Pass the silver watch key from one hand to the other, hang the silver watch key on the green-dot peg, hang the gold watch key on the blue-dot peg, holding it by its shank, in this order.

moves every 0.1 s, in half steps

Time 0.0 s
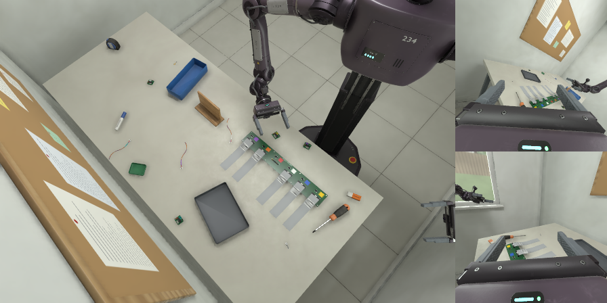C566 R531781393527507404405490472110e514703490 L650771293400507498495457590110e722704357

R501500502500500500460 L501498502500500500460
R498496501504502500460 L501498502504496494460
R496492500511506499460 L501498502511492486460
R493492494516508497500 L503500503519486478460
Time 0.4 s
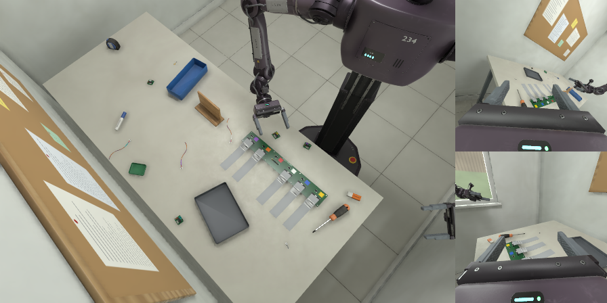C566 R530781392525513404404492474103e513700490 L651771292401514494488453587083e724701357

R485494487521510497500 L503506503524480471460
R476496476525512497460 L504514505527476468460
R467500467527514496460 L506518504528472465500
R458504456530516497463 L509522505528470465500
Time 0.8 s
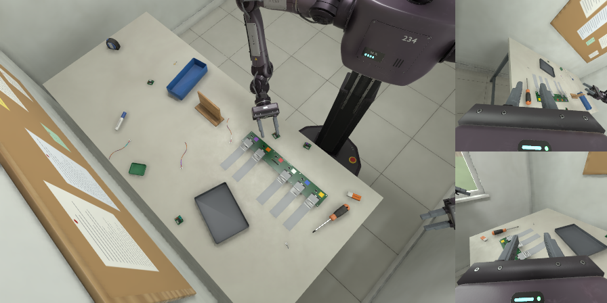C566 R524780386516531406401499483045e508693488 L652775293411541481459443571036e730688358

R452508447531518497500 L509526505527468468500
R450512444530518497500 L510528507525464469500
R448516445528518498500 L512528508523462469500
R448516445527520496500 L514530507522462470500
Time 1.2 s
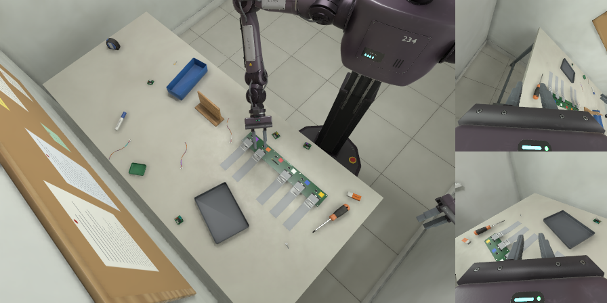C566 R512784373504550414400504498030e505692485 L654781294430565470429444543036e730677355

R449520446527520496500 L515532509521460468500
R451522450528520498500 L514532507519458469500
R454524453529520500500 L517532508515456471500
R463522462526520499500 L517534508513456472500
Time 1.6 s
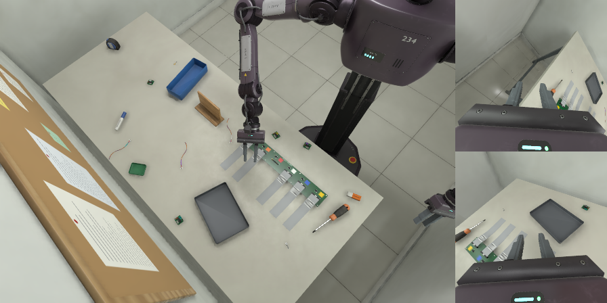C566 R503788362493565425401504512030e506702479 L657788295455581462411457514036e730678355

R472520473522518499500 L517534508512456473500
R480516485520516500500 L517534508507454473500
R488514492516514501500 L518536510505452473500
R495510498512510501500 L518536511504452474500
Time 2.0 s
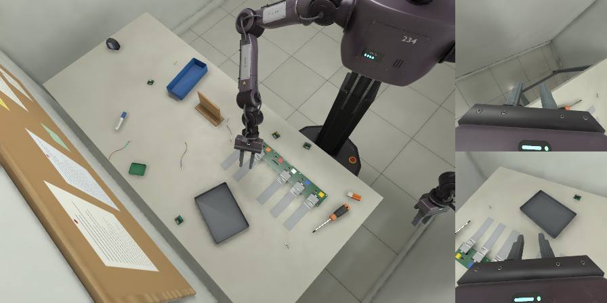C566 R498792357485576436403501525030e507709472 L660796296487590458405476478036e728695359

R496508502509508500500 L519538509501452473500
R498504501506506499500 L517540508498454472500
R501502502 L517540508496454473500
L517538508494458477500
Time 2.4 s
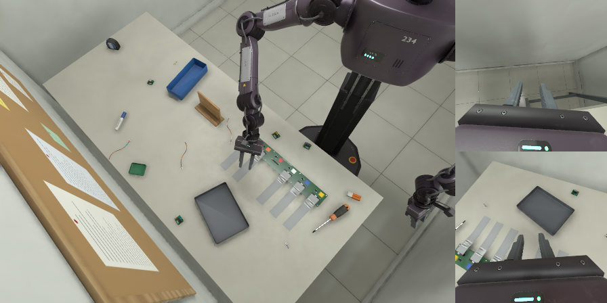C566 R497794357482579441404500529030e508711470 L664806298524588459418495443036e718715362

L516536506493466479500
L513534505493476485500
L510532502497488493500
L508522498
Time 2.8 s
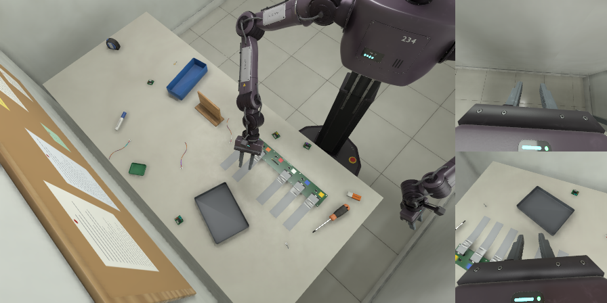C566 R497794357482579441404500529030e508711471 L667813298538584461428500431036e710722361

hold
hold
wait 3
R501498502 L501500502
R502498504 L502500504
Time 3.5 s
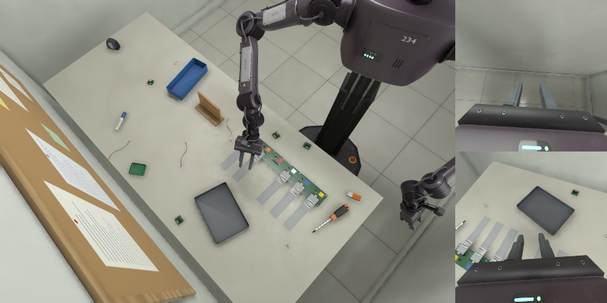C566 R497794357482579441404500529030e508711471 L667814298537584460427500431036e710722361

L502498504
hold
hold
hold
B501499496
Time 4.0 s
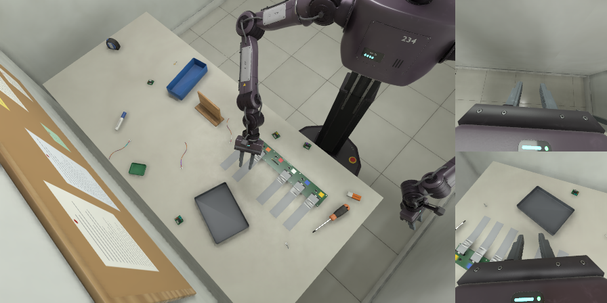C566 R497794358482579441404500529030e508711471 L667814298537584460427500431036e710722361

B504497487
B508494474
B512490462
R496502502500500500500 B515487451
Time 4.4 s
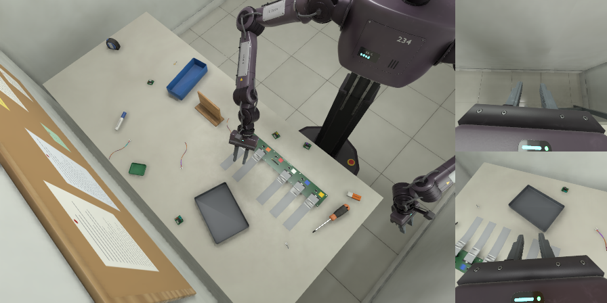C566 R489793366478579443407500536030e507711478 L654814294534584458422500437036e701722353

B517485442
B519483434
B521481429
B522481427
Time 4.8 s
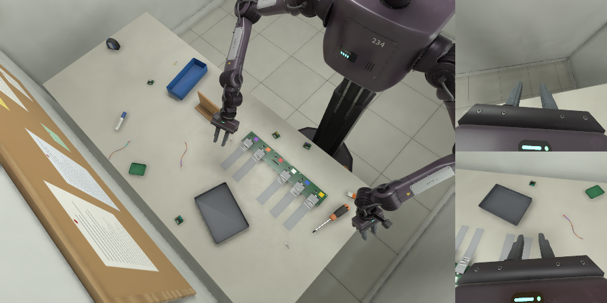C566 R469794387468579447414500551030e507711497 L619814288527584453413500451036e672722337

B521481427
R501498502 B521481428
B520482432
B518484438
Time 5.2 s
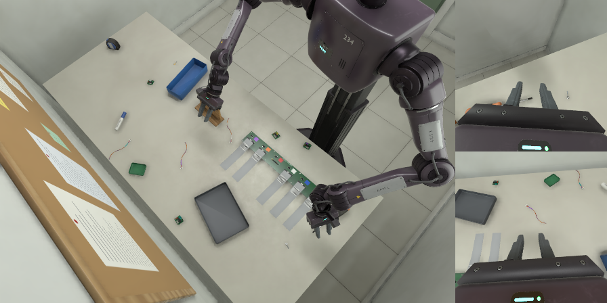C566 R448794423456579457430500571030e511711518 L569814290514584447403500474036e637722325

B515486446
B513489456
B510492468
B506495481
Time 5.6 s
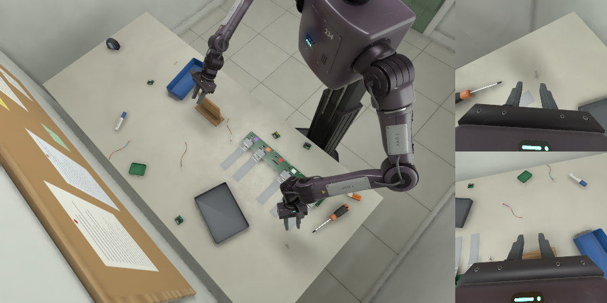C566 R440794446451579463440500580030e516710531 L542814297507584446401500488036e614722322

hold
hold
hold
hold
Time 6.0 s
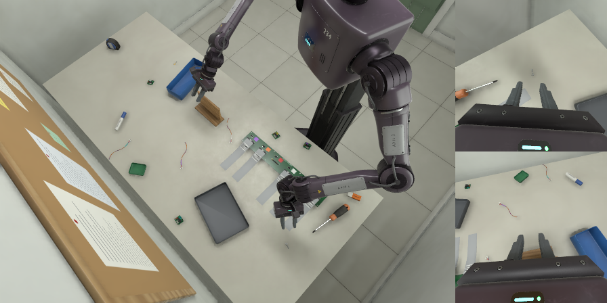C566 R440794447450579464441500581030e517711532 L540814298506584446401500489036e613722322

hold
hold
hold
hold
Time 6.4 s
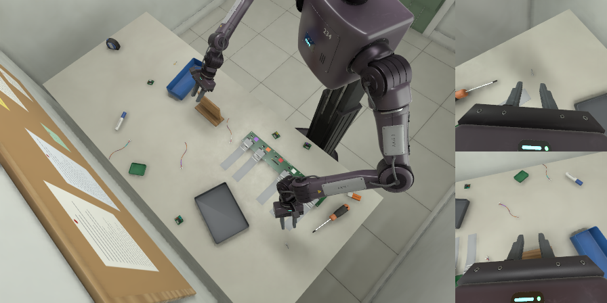C566 R440794447450579464441500581030e517711531 L540814298506584446401500489036e612722322

hold
hold
hold
hold
hold
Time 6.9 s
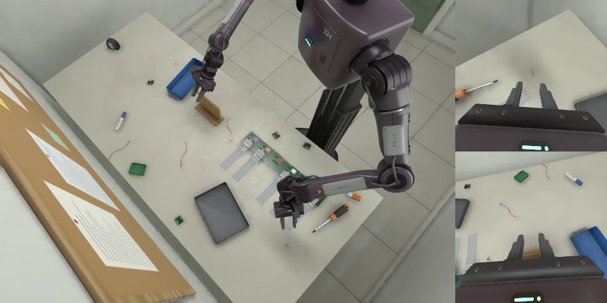C566 R440794447450579464441500581030e517711531 L540814298506584446401500489036e612722322

L500516491500500500488
L502532479500502500500
L502544471
L501550464500502500500
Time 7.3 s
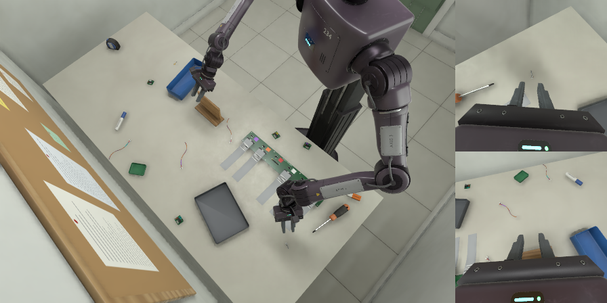C566 R440794447450579464441500581030e517711531 L540820294506584446401500490024e609722321

L501554464501504502500
L501552464501504502500
L503548468500504500500
L501544473
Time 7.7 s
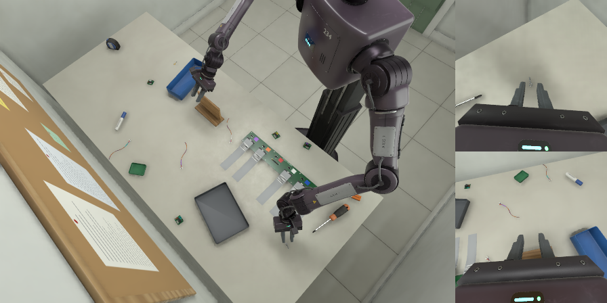C566 R440794447450579464441500581030e517711531 L540832286505584446400500492024e602724322

L502536479
L500528487
L502522495
L501514497
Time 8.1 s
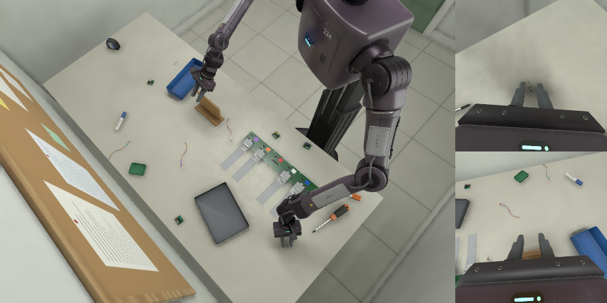C566 R440794447450579464441500581030e517711531 L540839282504584446400501493024e597727324

L503510501
L503506501
L503504501
L503506501
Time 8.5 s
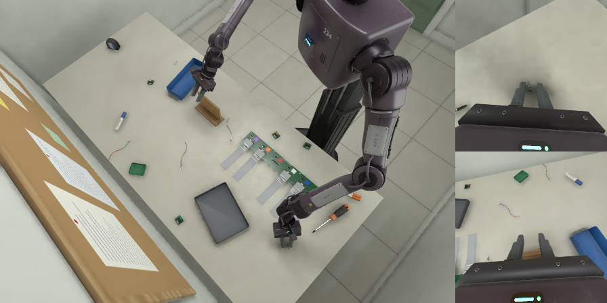C566 R440794448450579464441500581030e517711531 L540841282504584446400500492024e596727325

L503508501
hold
hold
L503504503500502500476
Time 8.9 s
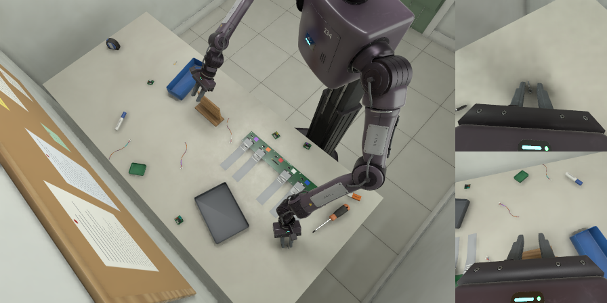C566 R440794448450579464441500581030e517711531 L540841282504584445400500492024e596728325

L504500505
hold
hold
hold
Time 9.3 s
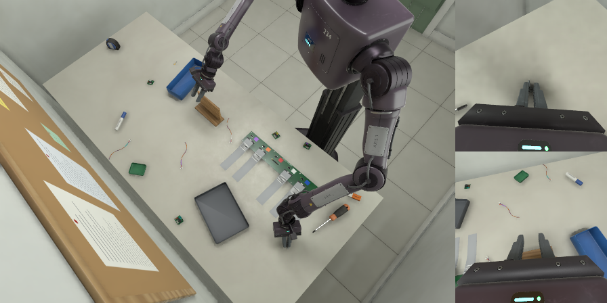C566 R440794447450579464441500581030e517711531 L540841282504584445400500493009e597727325

hold
hold
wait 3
R512494488497488499540 L499474503
R523488474494476501540 L495448509503500501500
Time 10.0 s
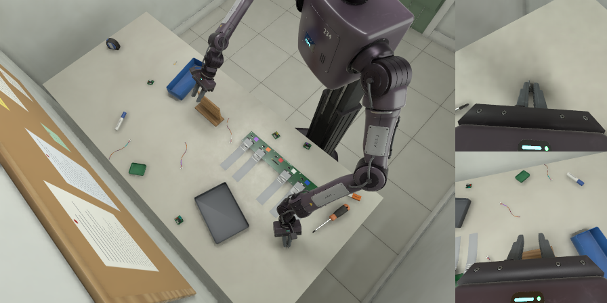C566 R441793446452579461438501579030e516710532 L540839283504584445400500493009e598726324

R539486456492468502540 L485432525512500501500
R553486438490464502540 L475428542522502501500
R560486424486462504531 L462426557531504501500
R565488417486460504500 L452428568538506502500
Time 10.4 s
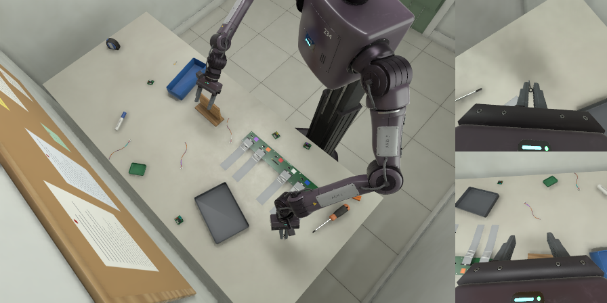C566 R452791433463574444420505559072e516710531 L534823291502591458400500495009e605723321

R567490416486462504500 L445436578543506502500
R568492414485464505500 L443442583543506502500
R566494415484466507500 L443446588546506503500
R563496416484466507500 L441450593548506504500
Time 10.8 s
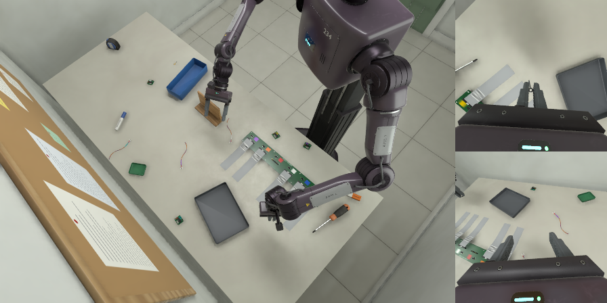C566 R466789414478566428406506534075e515716526 L522810309497599489400497500009e598727325

R557498419485470507500 L440452596546506505500e427502505
R553500423485474507500 L438456599546508505500e431478483
R547502430486476508500 L438458599549508506500e433462474
R538504439488480508500 L439458596549506506500e435464479
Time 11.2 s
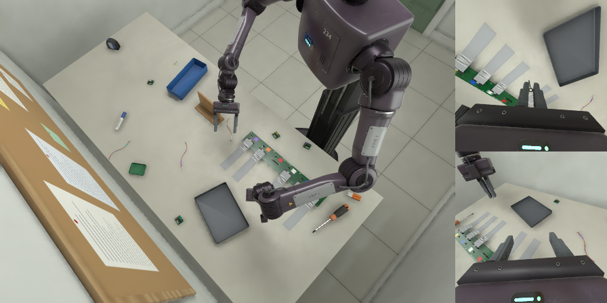C566 R476789398490557419401504515075e514723518 L510802327494598519400493504009e584724323

R530506446489484505500 L441460597547506507500e436474494
R525508453493488503500 L442462599548506509500e436482505
R514508463495492502500 L443466597546506510500e434482510
R509508472496494502500 L447470590544506509500e433480513
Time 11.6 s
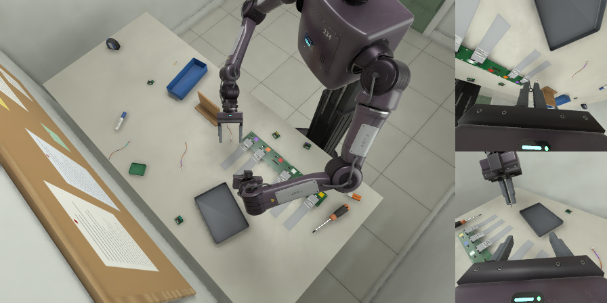C566 R482791385498551414400500503075e513728510 L495793350491582556401486505009e572720323

R505508482 L453476579539504508500e438480518
R504506489 L461482568535504508500e442484522
L470486560529504506500e445486525
L477490550525502506500e448486526
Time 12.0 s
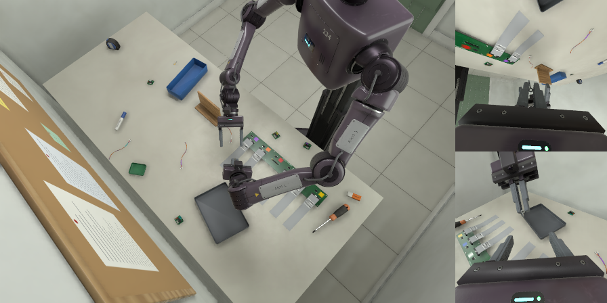C566 R483793382499550414400500501075e513729507 L486789366489563577402479503009e560716327

R501498502 L483494541520502506500e455486527
L490498531515500504500e462490522
L497500521509500500500e474492516
L500500515503500501500e482496508
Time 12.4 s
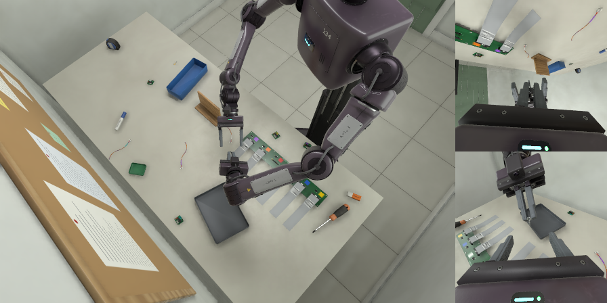C566 R483793382499550414400500502075e513729507 L482789372488554583403476501009e553714331

Le489498505
L506500504500500500500
hold
hold
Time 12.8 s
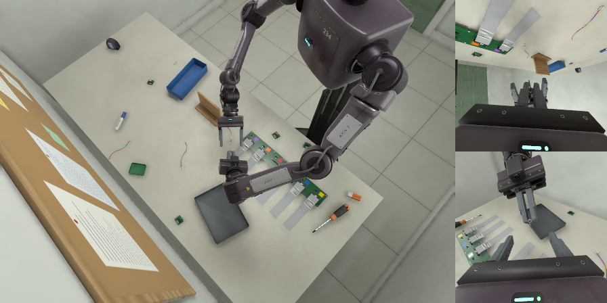C566 R483793382499550414400500502075e513729507 L482789373488553584403476501009e553715331

hold
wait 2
L506496504
hold
hold
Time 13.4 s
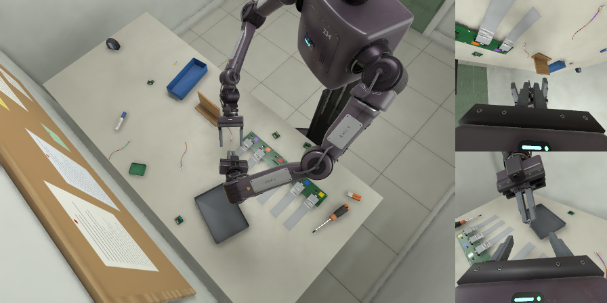C566 R483793382499550414400500502075e513729507 L482789374488553584403476501009e554715331

hold
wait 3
R503498488499500498460
R504500476499500494460
R503500472500500496460
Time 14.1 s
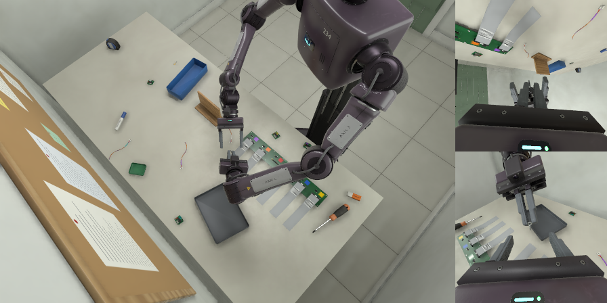C566 R483793380500550413400502502075e512730504 L482789374488553584403476501009e554715331

R504498474499500498500
R502498481
R503498488500500500460
R501498497500500500466
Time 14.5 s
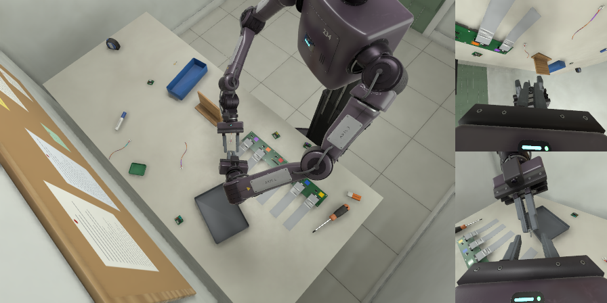C566 R483793375500550413400503502035e512731500 L482789373488553584403476501009e554715331

hold
R501498502
R502498499500500500470
hold
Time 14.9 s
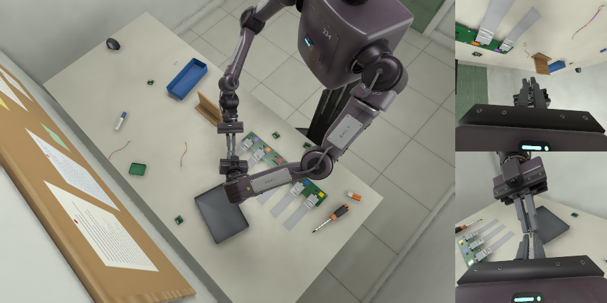C566 R483793375501550413400504501003e512731500 L482789374488553584403476501009e554715331

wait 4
L503496503500500500513
hold
hold
R503500501
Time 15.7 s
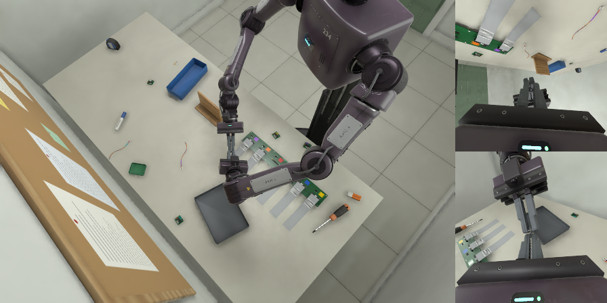C566 R483793375501550413400504501002e512731500 L482789373488553584403476502012e554715331

hold
hold
R502494514 L507492490
R505488540500502500500 L511482466e499478478
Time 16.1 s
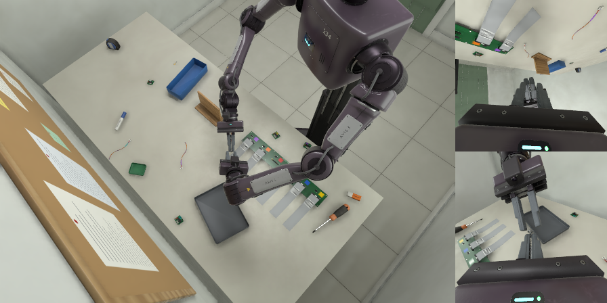C566 R483792377500550413400503502002e512731501 L483788371488553584403476501022e554714330

R508488565502506499500 L518476439495496502500e526470451
R514494584506512499500 L524476418485490505500e560470433
R516500596508516498500 L531486409476482509500e587480431
R517508604509520496500 L532498406467476511500
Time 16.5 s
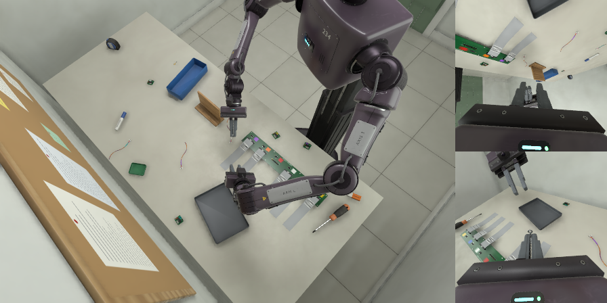C566 R485791393494554416401504510002e517725517 L487785356480562576404473497022e568709316

R516512607510522498500 L530504407464474512508
R515516610508522498500e537456567 L526508413462472513500
R513520611507524497500 L522512419461472511500
R514524608510524498500 L523516426463472510500
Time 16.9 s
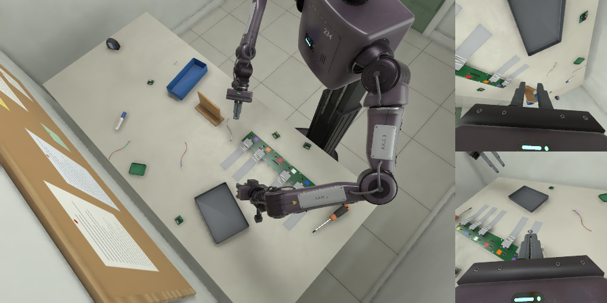C566 R488795418481560422404506527002e525714533 L493787336461577550408462487024e590706308

R514526608508524498500 L523518430464474512500
R512528609508526498500 L523518435464474512500
R512530607508526498500 L522516442466474511500
R510532608508526498500 L519514450467478511500
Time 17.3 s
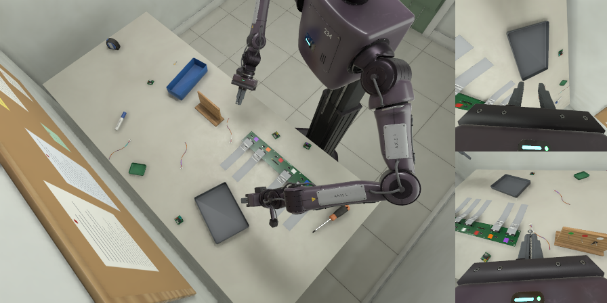C566 R491801441468565431411505546002e528703542 L497791321447583518416450481030e603702306

R507536607507528501500 L517514459471480509500
R504540599507530501500 L512514468477482508500
R498544591507528501500 L510512478481486507500
R491548577507528501500 L506510484483490506500
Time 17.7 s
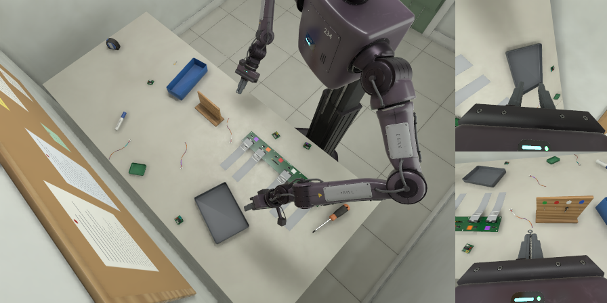C566 R491811466453569445424501565002e532699544 L500794313441580494422441481030e608702307

R481548550504522500500 L504508489486492504500
R471544518503514501500 L503504497493494503500
R469532494 L504502498496496502500
R474520481502502499500
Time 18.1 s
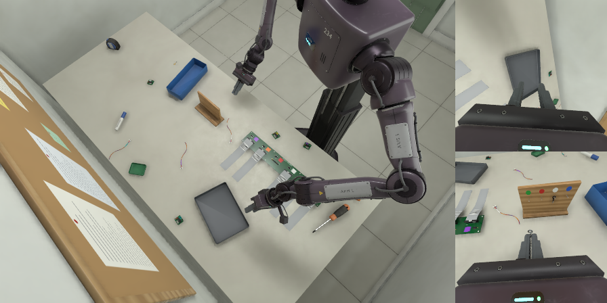C566 R486819469448569450431500572002e536707541 L500795312440579487424438481030e608703308

R478508481
R487504486
R495502494
hold
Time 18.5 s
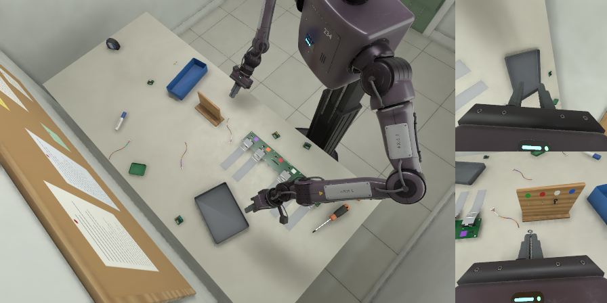C566 R482821466448570451431500572002e535710540 L500795312440579487424438481030e608703308

R500498500
hold
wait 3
L501500502
L498500501
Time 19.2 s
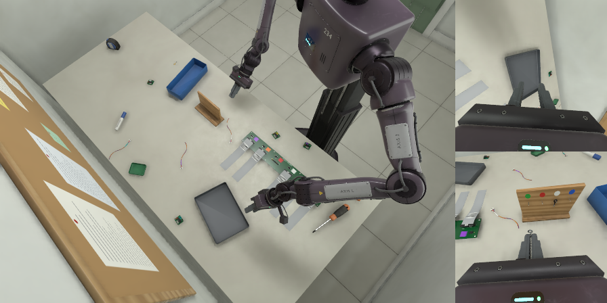C566 R482821466448570451431500572002e535710540 L500795312440579487424438481030e608703308

hold
hold
hold
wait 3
R485504482
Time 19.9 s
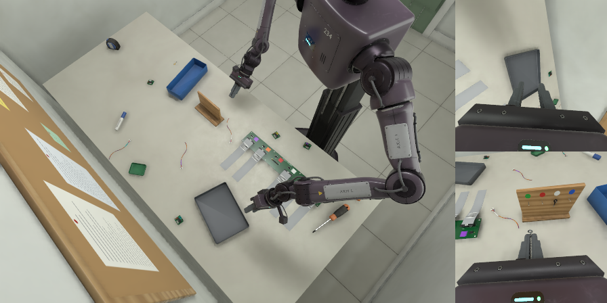C566 R482821466448570451431500572002e535710540 L500795312440579487424438481030e608703308

R467510467
R460512461
R464512464
R471508469
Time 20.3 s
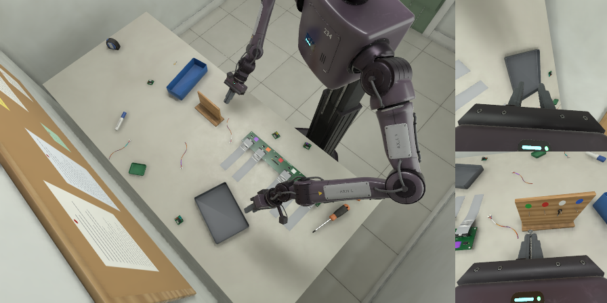C566 R474824458448570451431500572002e534717534 L500796312440579487424438481030e608703308

R476502476
R484500485
R491498491
hold
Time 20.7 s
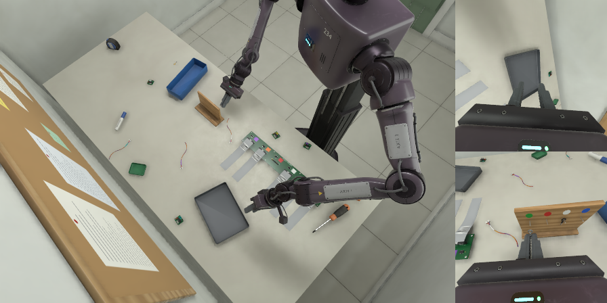C566 R470824454448570451431500572002e532719532 L500795312440579487424438481030e608703308

R500500500
hold
hold
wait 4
R499500498
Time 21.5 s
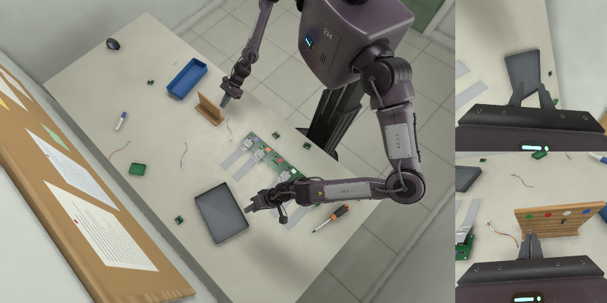C566 R469824454448570451431500572002e532719532 L500795312440579487424438481030e608703308

R496502495
R493502494
R493502494
R492500493
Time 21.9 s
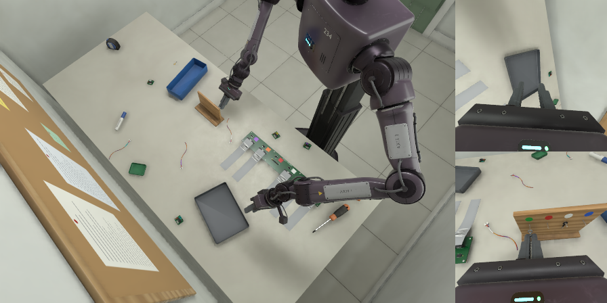C566 R468825452448570451431500572002e532721530 L500795312440579487424438481030e608703308

R492500493
R495500494
R496502495
R497502497
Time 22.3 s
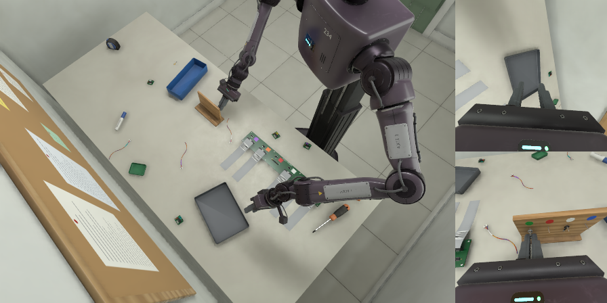C566 R466826451448570451431500572002e531722529 L500795312440579487424438481030e608703308

R498500496
hold
hold
R501498502
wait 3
R501500502500500500512
hold
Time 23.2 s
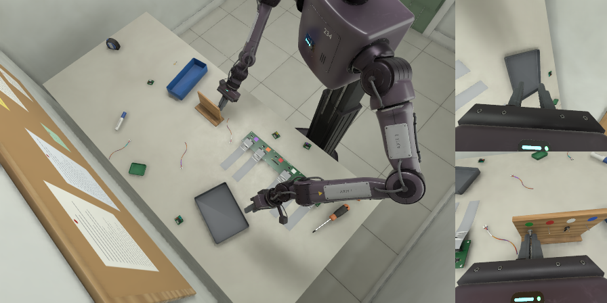C566 R466826451448570451431500572002e531722529 L500795312440579487424438481030e608703308

hold
hold
hold
hold
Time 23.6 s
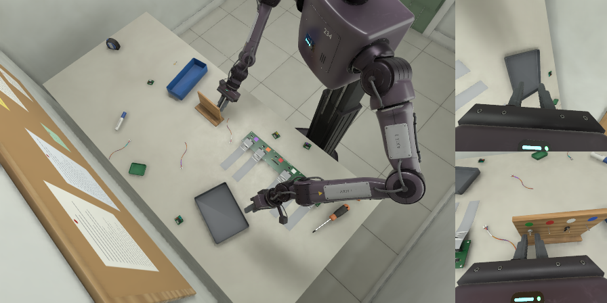C566 R466826450448570451431500572014e531722528 L500795312440579487424438481030e608703308

R510494508
R527486525
R540470539
R547450545
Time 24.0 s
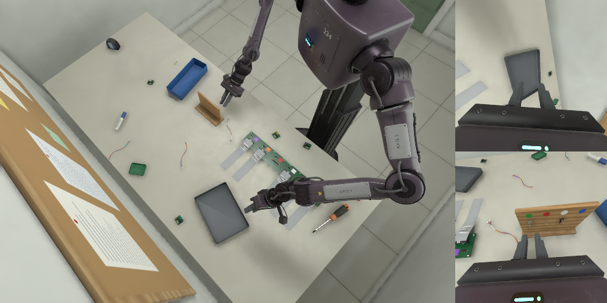C566 R472821456448570451431500572014e532717534 L500796312440579487424438481030e608703308

R542432540
R531418530
R519414518
R512422508
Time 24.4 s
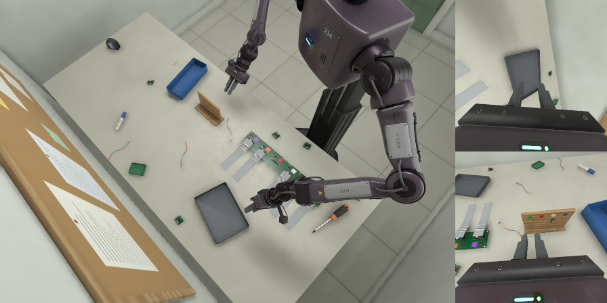C566 R478803462448570451431500572014e529699543 L500795312440579487424438481030e608703308

R508438503
R503454503
R501470502
hold
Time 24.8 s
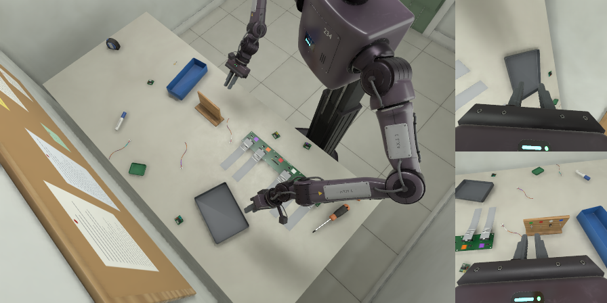C566 R478795463448570451431500572014e525689545 L500795312440579487424438481030e608703308

hold
hold
B500498500
B502493500
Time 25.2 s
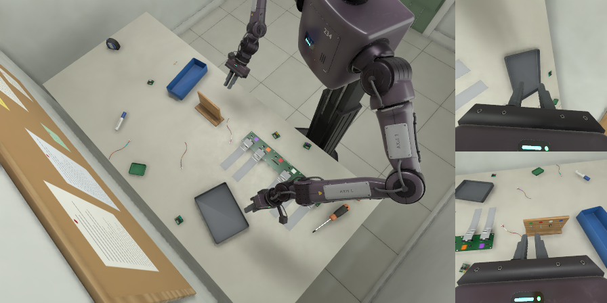C566 R478795463448570451431500572014e524689546 L500796312440579487424438481030e608703308

B503486500
B505478500
B507470500
R499500507 B508464500
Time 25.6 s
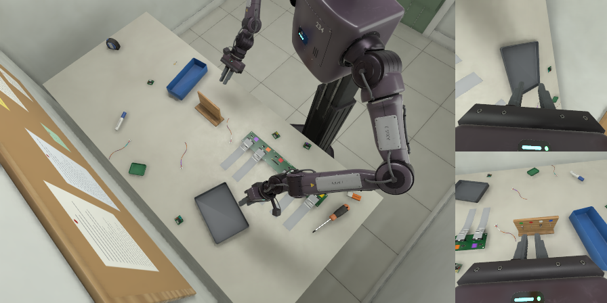C566 R471795471448570451431500572014e519689553 L493796321440579487424438481030e602703315

B509458500
B511452500
B512448501
B513445501
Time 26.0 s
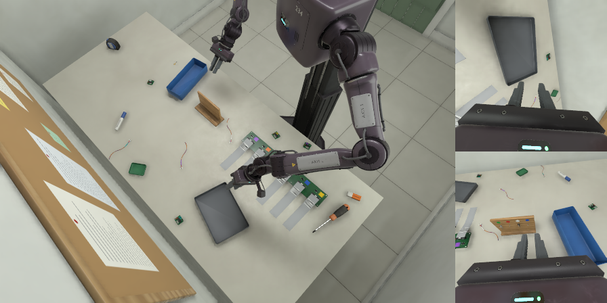C566 R460795487448570451431500572014e506689570 L482795336440579487424438481030e589703332

B513441500
B514438500
B514437500
B514437500
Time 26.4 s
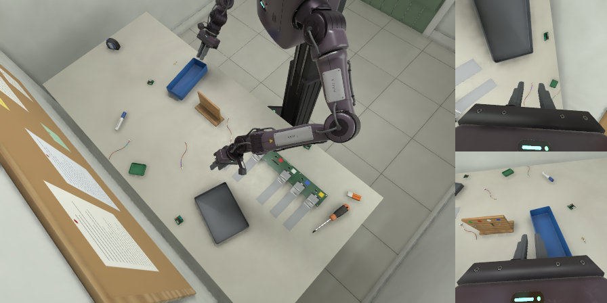C566 R441795512448570451431500572014e489689592 L463795361440579487424438481030e573703355

B514438500
B514440501
B514442501
B513445500
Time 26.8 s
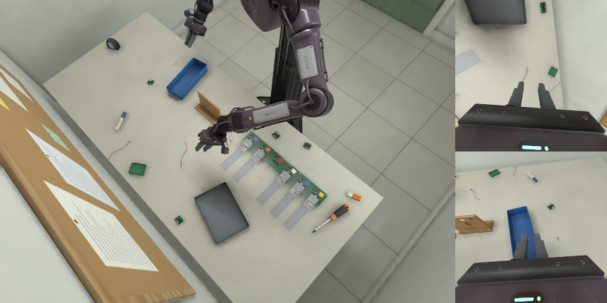C566 R424795534448570450431500572014e472689614 L446795383440579487424438481030e556703377

B511448500
B510453500
B509459500
B508466500
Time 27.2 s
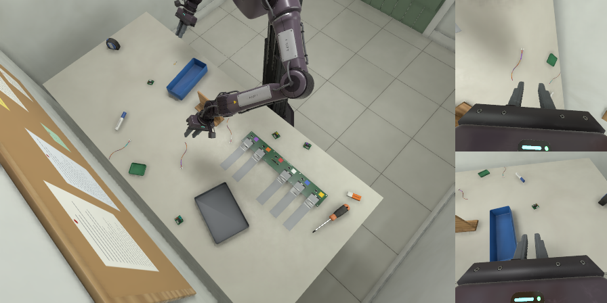C566 R413795549449570450431500572014e459689632 L435795398440579487424438481030e543703394

B506472500
B505479500
B503487500
B502494500
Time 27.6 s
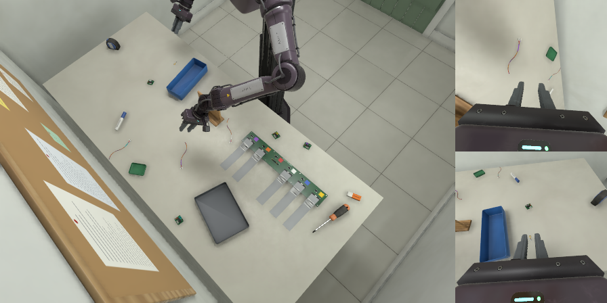C566 R407795557449570450431500572014e453689640 L429795406440579487424439481030e537703402

hold
hold
hold
hold
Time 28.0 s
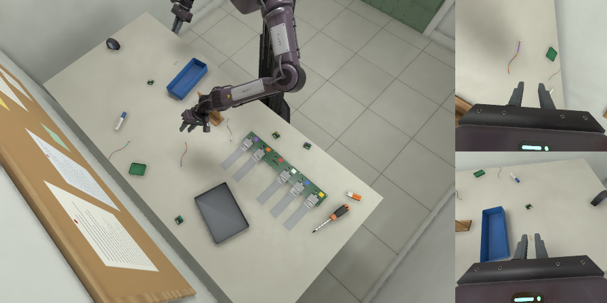C566 R407795556448570451431500572014e453689640 L429796406440579487424438481030e537703402

hold
R500504500510498493516
R498510496519496485500
R496520491528494479500
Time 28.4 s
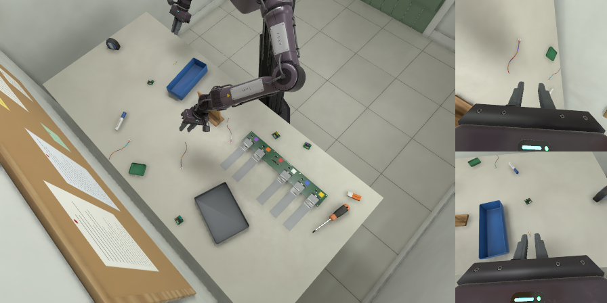C566 R406797556455578457429498570014e452688639 L429795406440579487424438481030e537703402

R494530487532494474500
R489540485538492472500
R487548486539492469500
R486554484538492467500
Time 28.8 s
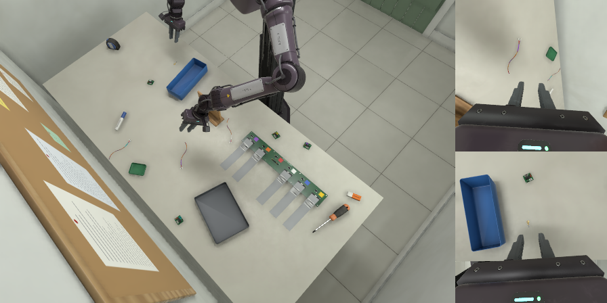C566 R403807553476595479425495566030e450704633 L429795406440579487424438481030e537703402

R487556482536490468500
R490558483532490470500
R493558484529492471500
R496558486526492475500
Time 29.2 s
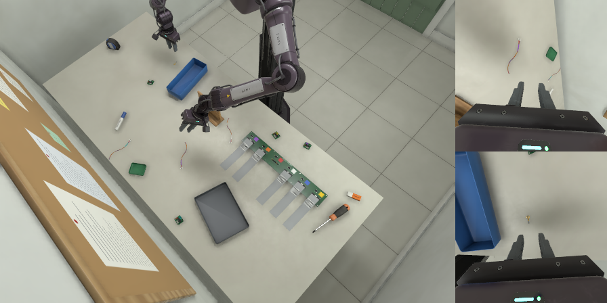C566 R400818549496600499420497560030e442723611 L429796406440579487424439481030e537703402

R498556490519494480500
R499548494512496488500
R501540497506498493500
R501528502
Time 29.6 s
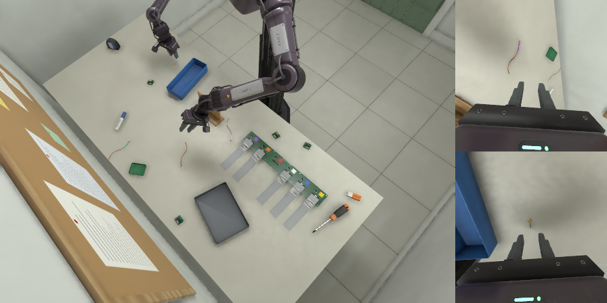C566 R400830547507599510418501557030e436728596 L429796406440579487424438481030e537703402

R501518502
R501508502501500502500
hold
R501498502500500500500
hold
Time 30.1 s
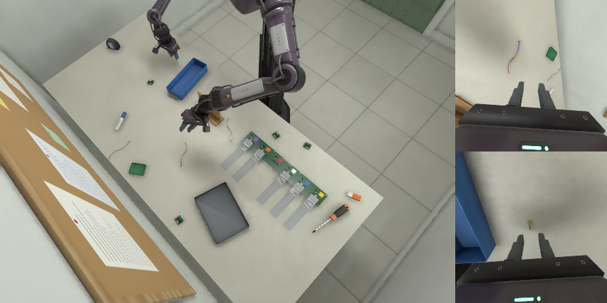C566 R400832547507599510418500557030e436729595 L429796406440579487424438481030e537703402

hold
hold
R503516503500500500494
R506534504
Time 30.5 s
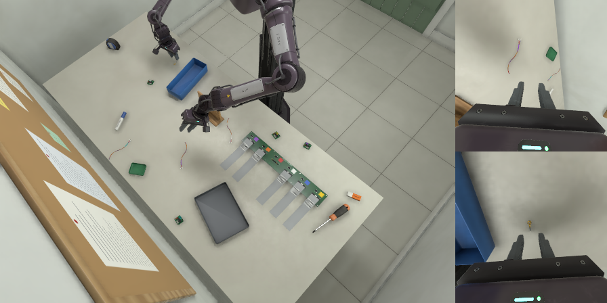C566 R400834548507599510418500557030e436729594 L429795406440579487424438481030e537703402

R505536502
R503530501
R503522501
R503514501
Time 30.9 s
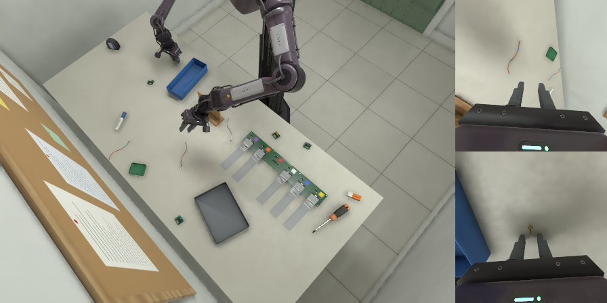C566 R400841548507599510418500557024e437730591 L429796406440579487424438481030e537703402

R501508502
R501506502
R501506502
hold
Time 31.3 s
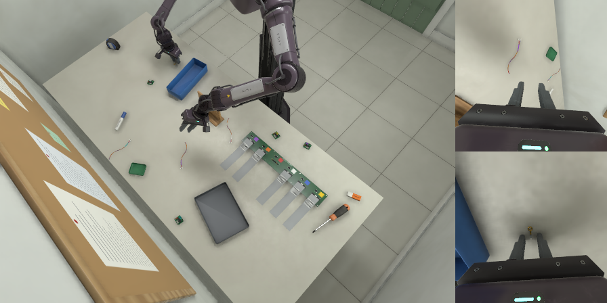C566 R400842548507599510418500557024e437730590 L429795406440579487424438481030e537703402

R503504501
hold
hold
R503502501500500500476
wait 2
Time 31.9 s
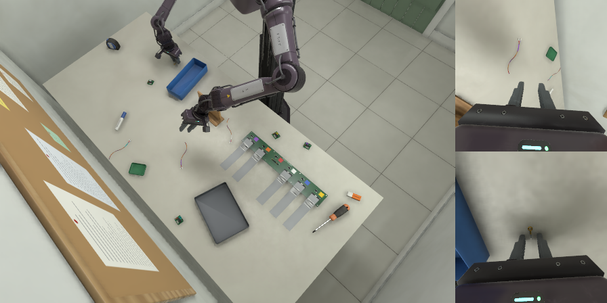C566 R400842548507599510418500557016e437731590 L429796406440579487424438481030e537703402

hold
hold
hold
hold
hold
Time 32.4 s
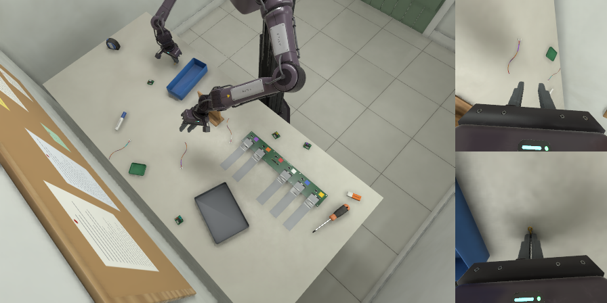C566 R400842547507599510418500557002e437731590 L429795406440579487424438481030e537703402

R504474500
R510446498498500501500
R521426488494502505500e515492548
R537420474490502511500e527492558
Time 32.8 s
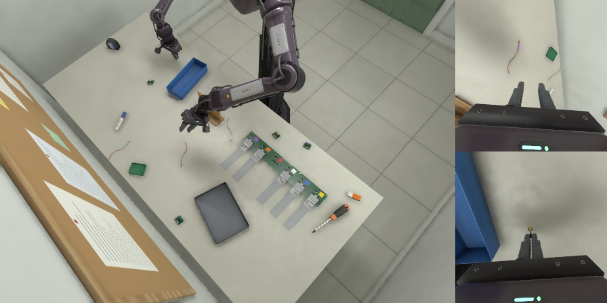C566 R403830545504600507418499558002e438729597 L429796406440579487424438481030e537703402

R552426459482504519500e534490566
R567436445476506524500e542486569
R576450435470506527500
R579462428469506528500
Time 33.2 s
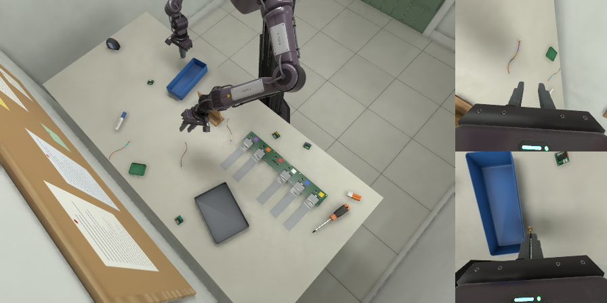C566 R418817532485598489421495561002e447726612 L429795406440579487424438481030e537703402

R575474433472506526500
R567482441473506523500
R562490443472504521500
R559494442475504522500
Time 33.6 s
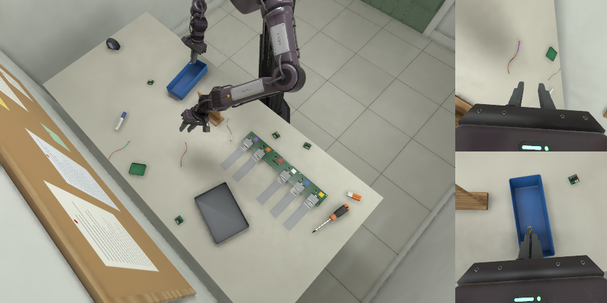C566 R431814520470592473424495565002e450724616 L429795406440579487424438481030e537703402

R559496442475504522500
R565502435473506523500e528548450
R569506424469506528500e547562430
R570510417467506528500e559564418
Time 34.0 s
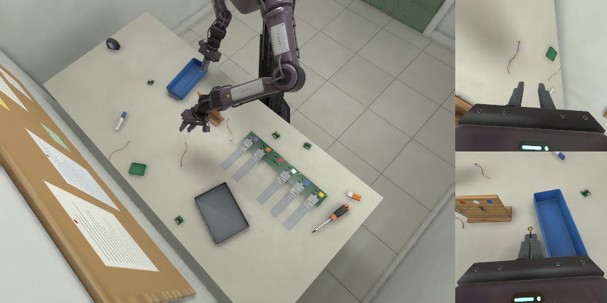C566 R446815503452575454428497569002e456734606 L429795406440579487424438481030e537703402

R565514415467504528500
R552520417470504525500
R537524422472502521500
R518526433479502516500
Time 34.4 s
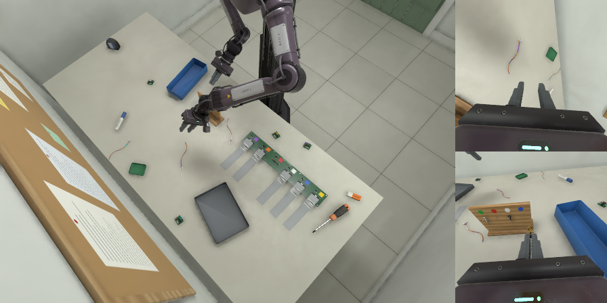C566 R456820484439554441430499572002e470744586 L429796406440579487424438481030e537703402

R499528445488502508500
R485524458496500502500
R478516471
R478508481
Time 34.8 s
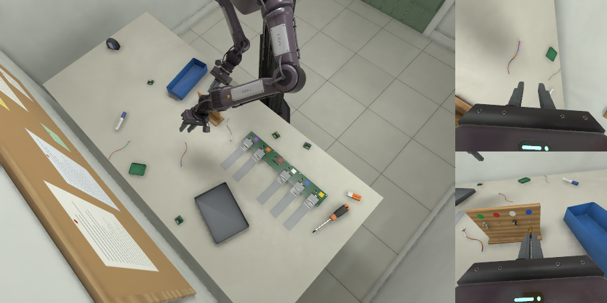C566 R452824475438550440431500572002e474746574 L429796406440579487424438481030e537703402

R485504487
R493502494
hold
R501498502
R501498502498500501500
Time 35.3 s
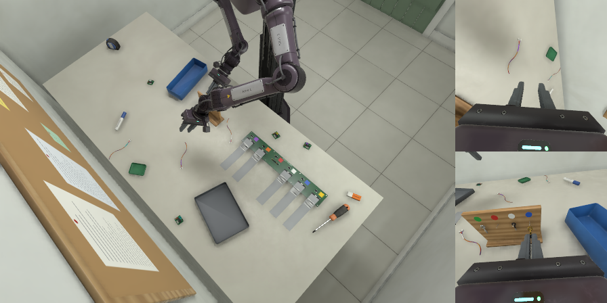C566 R451825474438551440431500572002e474746572 L429796406440579487424438481030e537703402

hold
hold
hold
hold
hold
R501498502
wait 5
R500500504
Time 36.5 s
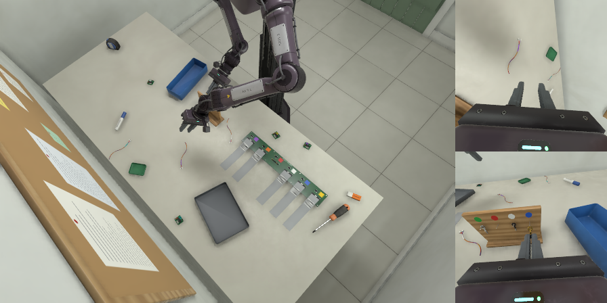C566 R451825474438550440431500572002e474746572 L429796406440579487424438481030e537703402

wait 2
R501498502
hold
R500498500
R498500496
R495502494
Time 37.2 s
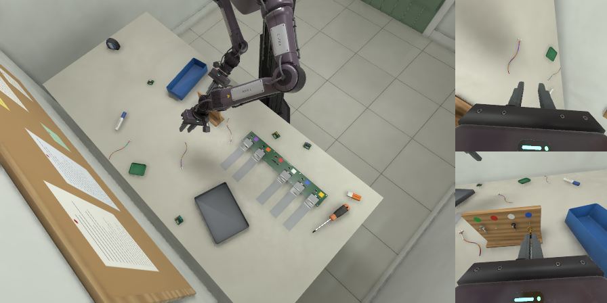C566 R450825473438550440431500572002e474746572 L429796406440579487424438481030e537703402

R492500493
R493500494
R494502496
R494502496
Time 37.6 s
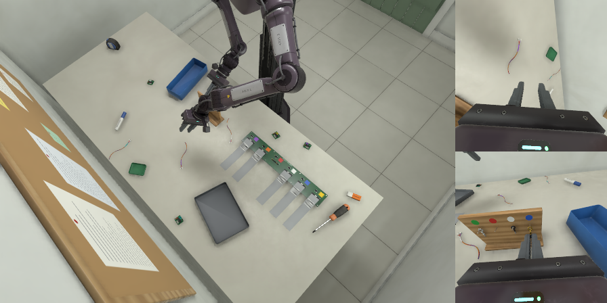C566 R449825472438550440431500572002e473746570 L429796406440579487424438481030e537703402

R493500494
R494500496
R497502497
hold
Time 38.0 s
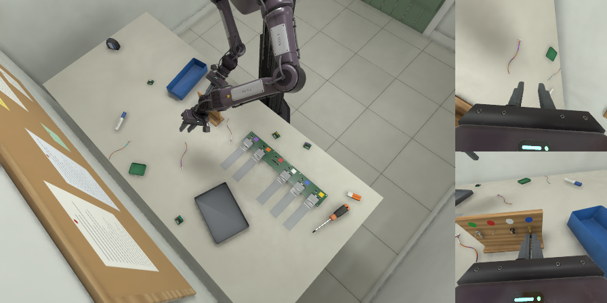C566 R447826470438550440431500572002e473746569 L429796406440579487424438481030e537703402

hold
hold
R501498502500500500512
hold
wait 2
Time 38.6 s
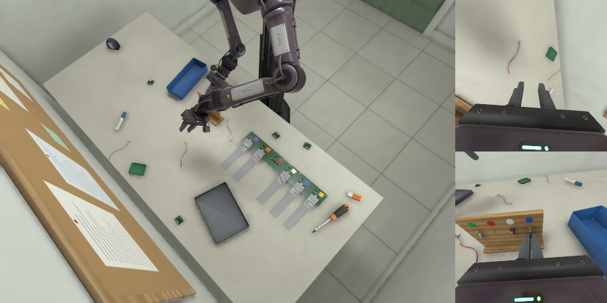C566 R447826470438550440431500572009e473746569 L429796406440579487424438481030e537703402

hold
hold
R510496513
R527490530
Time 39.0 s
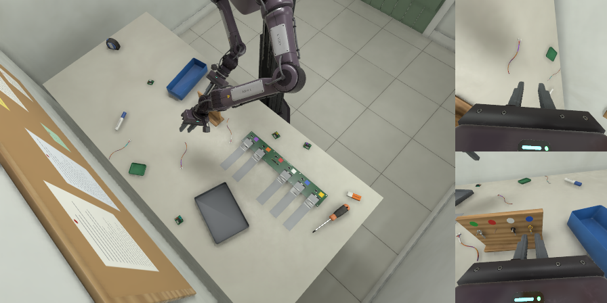C566 R449825472438550440431500572014e473746569 L429796406440579487424438481030e537703402

R543478546
R554460555
R553450553
R546450547
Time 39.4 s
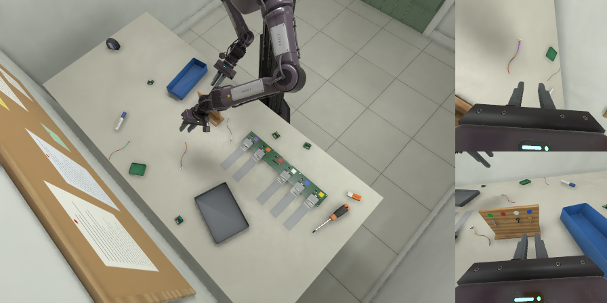C566 R459818481438550440430500572014e475745581 L429795406440579487424438481030e537703402

R537458538
R528468527
R517482518
R509492509
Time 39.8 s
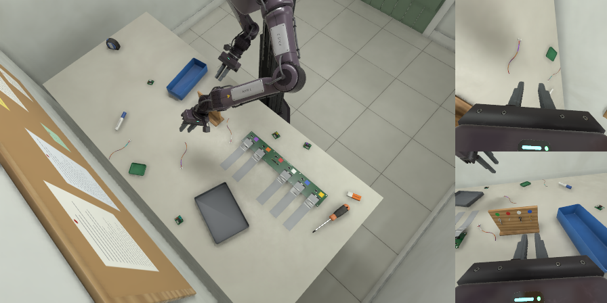C566 R465811488438550440431500572014e476744587 L429796406440579487424438481030e537703402

hold
hold
hold
hold
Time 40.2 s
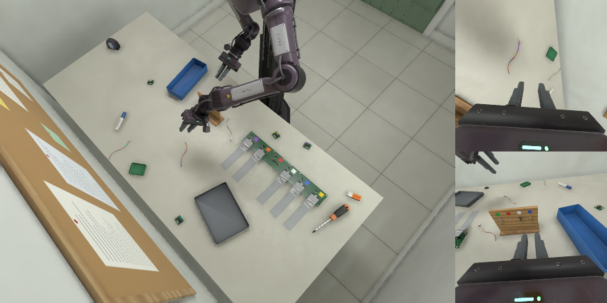C566 R465811488438550440431500572014e476744587 L429796406440579487424438481030e537703402

hold
hold
hold
hold
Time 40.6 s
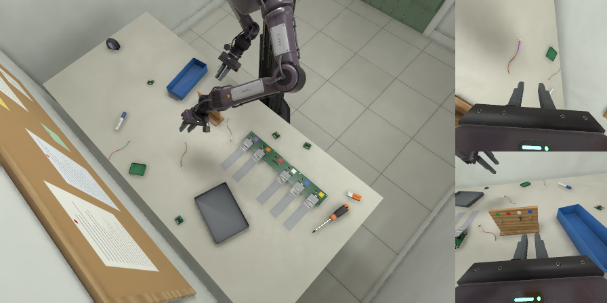C566 R465811488438550440431500572014e476744587 L429796406440579487424438481030e537703402

hold
hold
hold
hold
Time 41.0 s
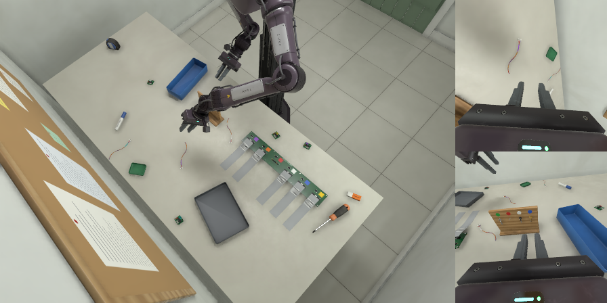C566 R465811488438550440431500572014e476744587 L429796406440579487424438481030e537703402

hold
hold
hold
hold
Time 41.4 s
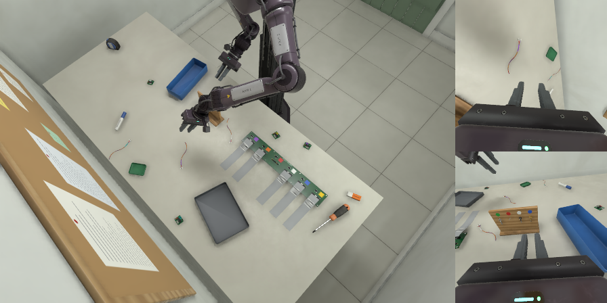C566 R465811488438550440431500572014e476744587 L429796406440579487424438481030e537703402

done
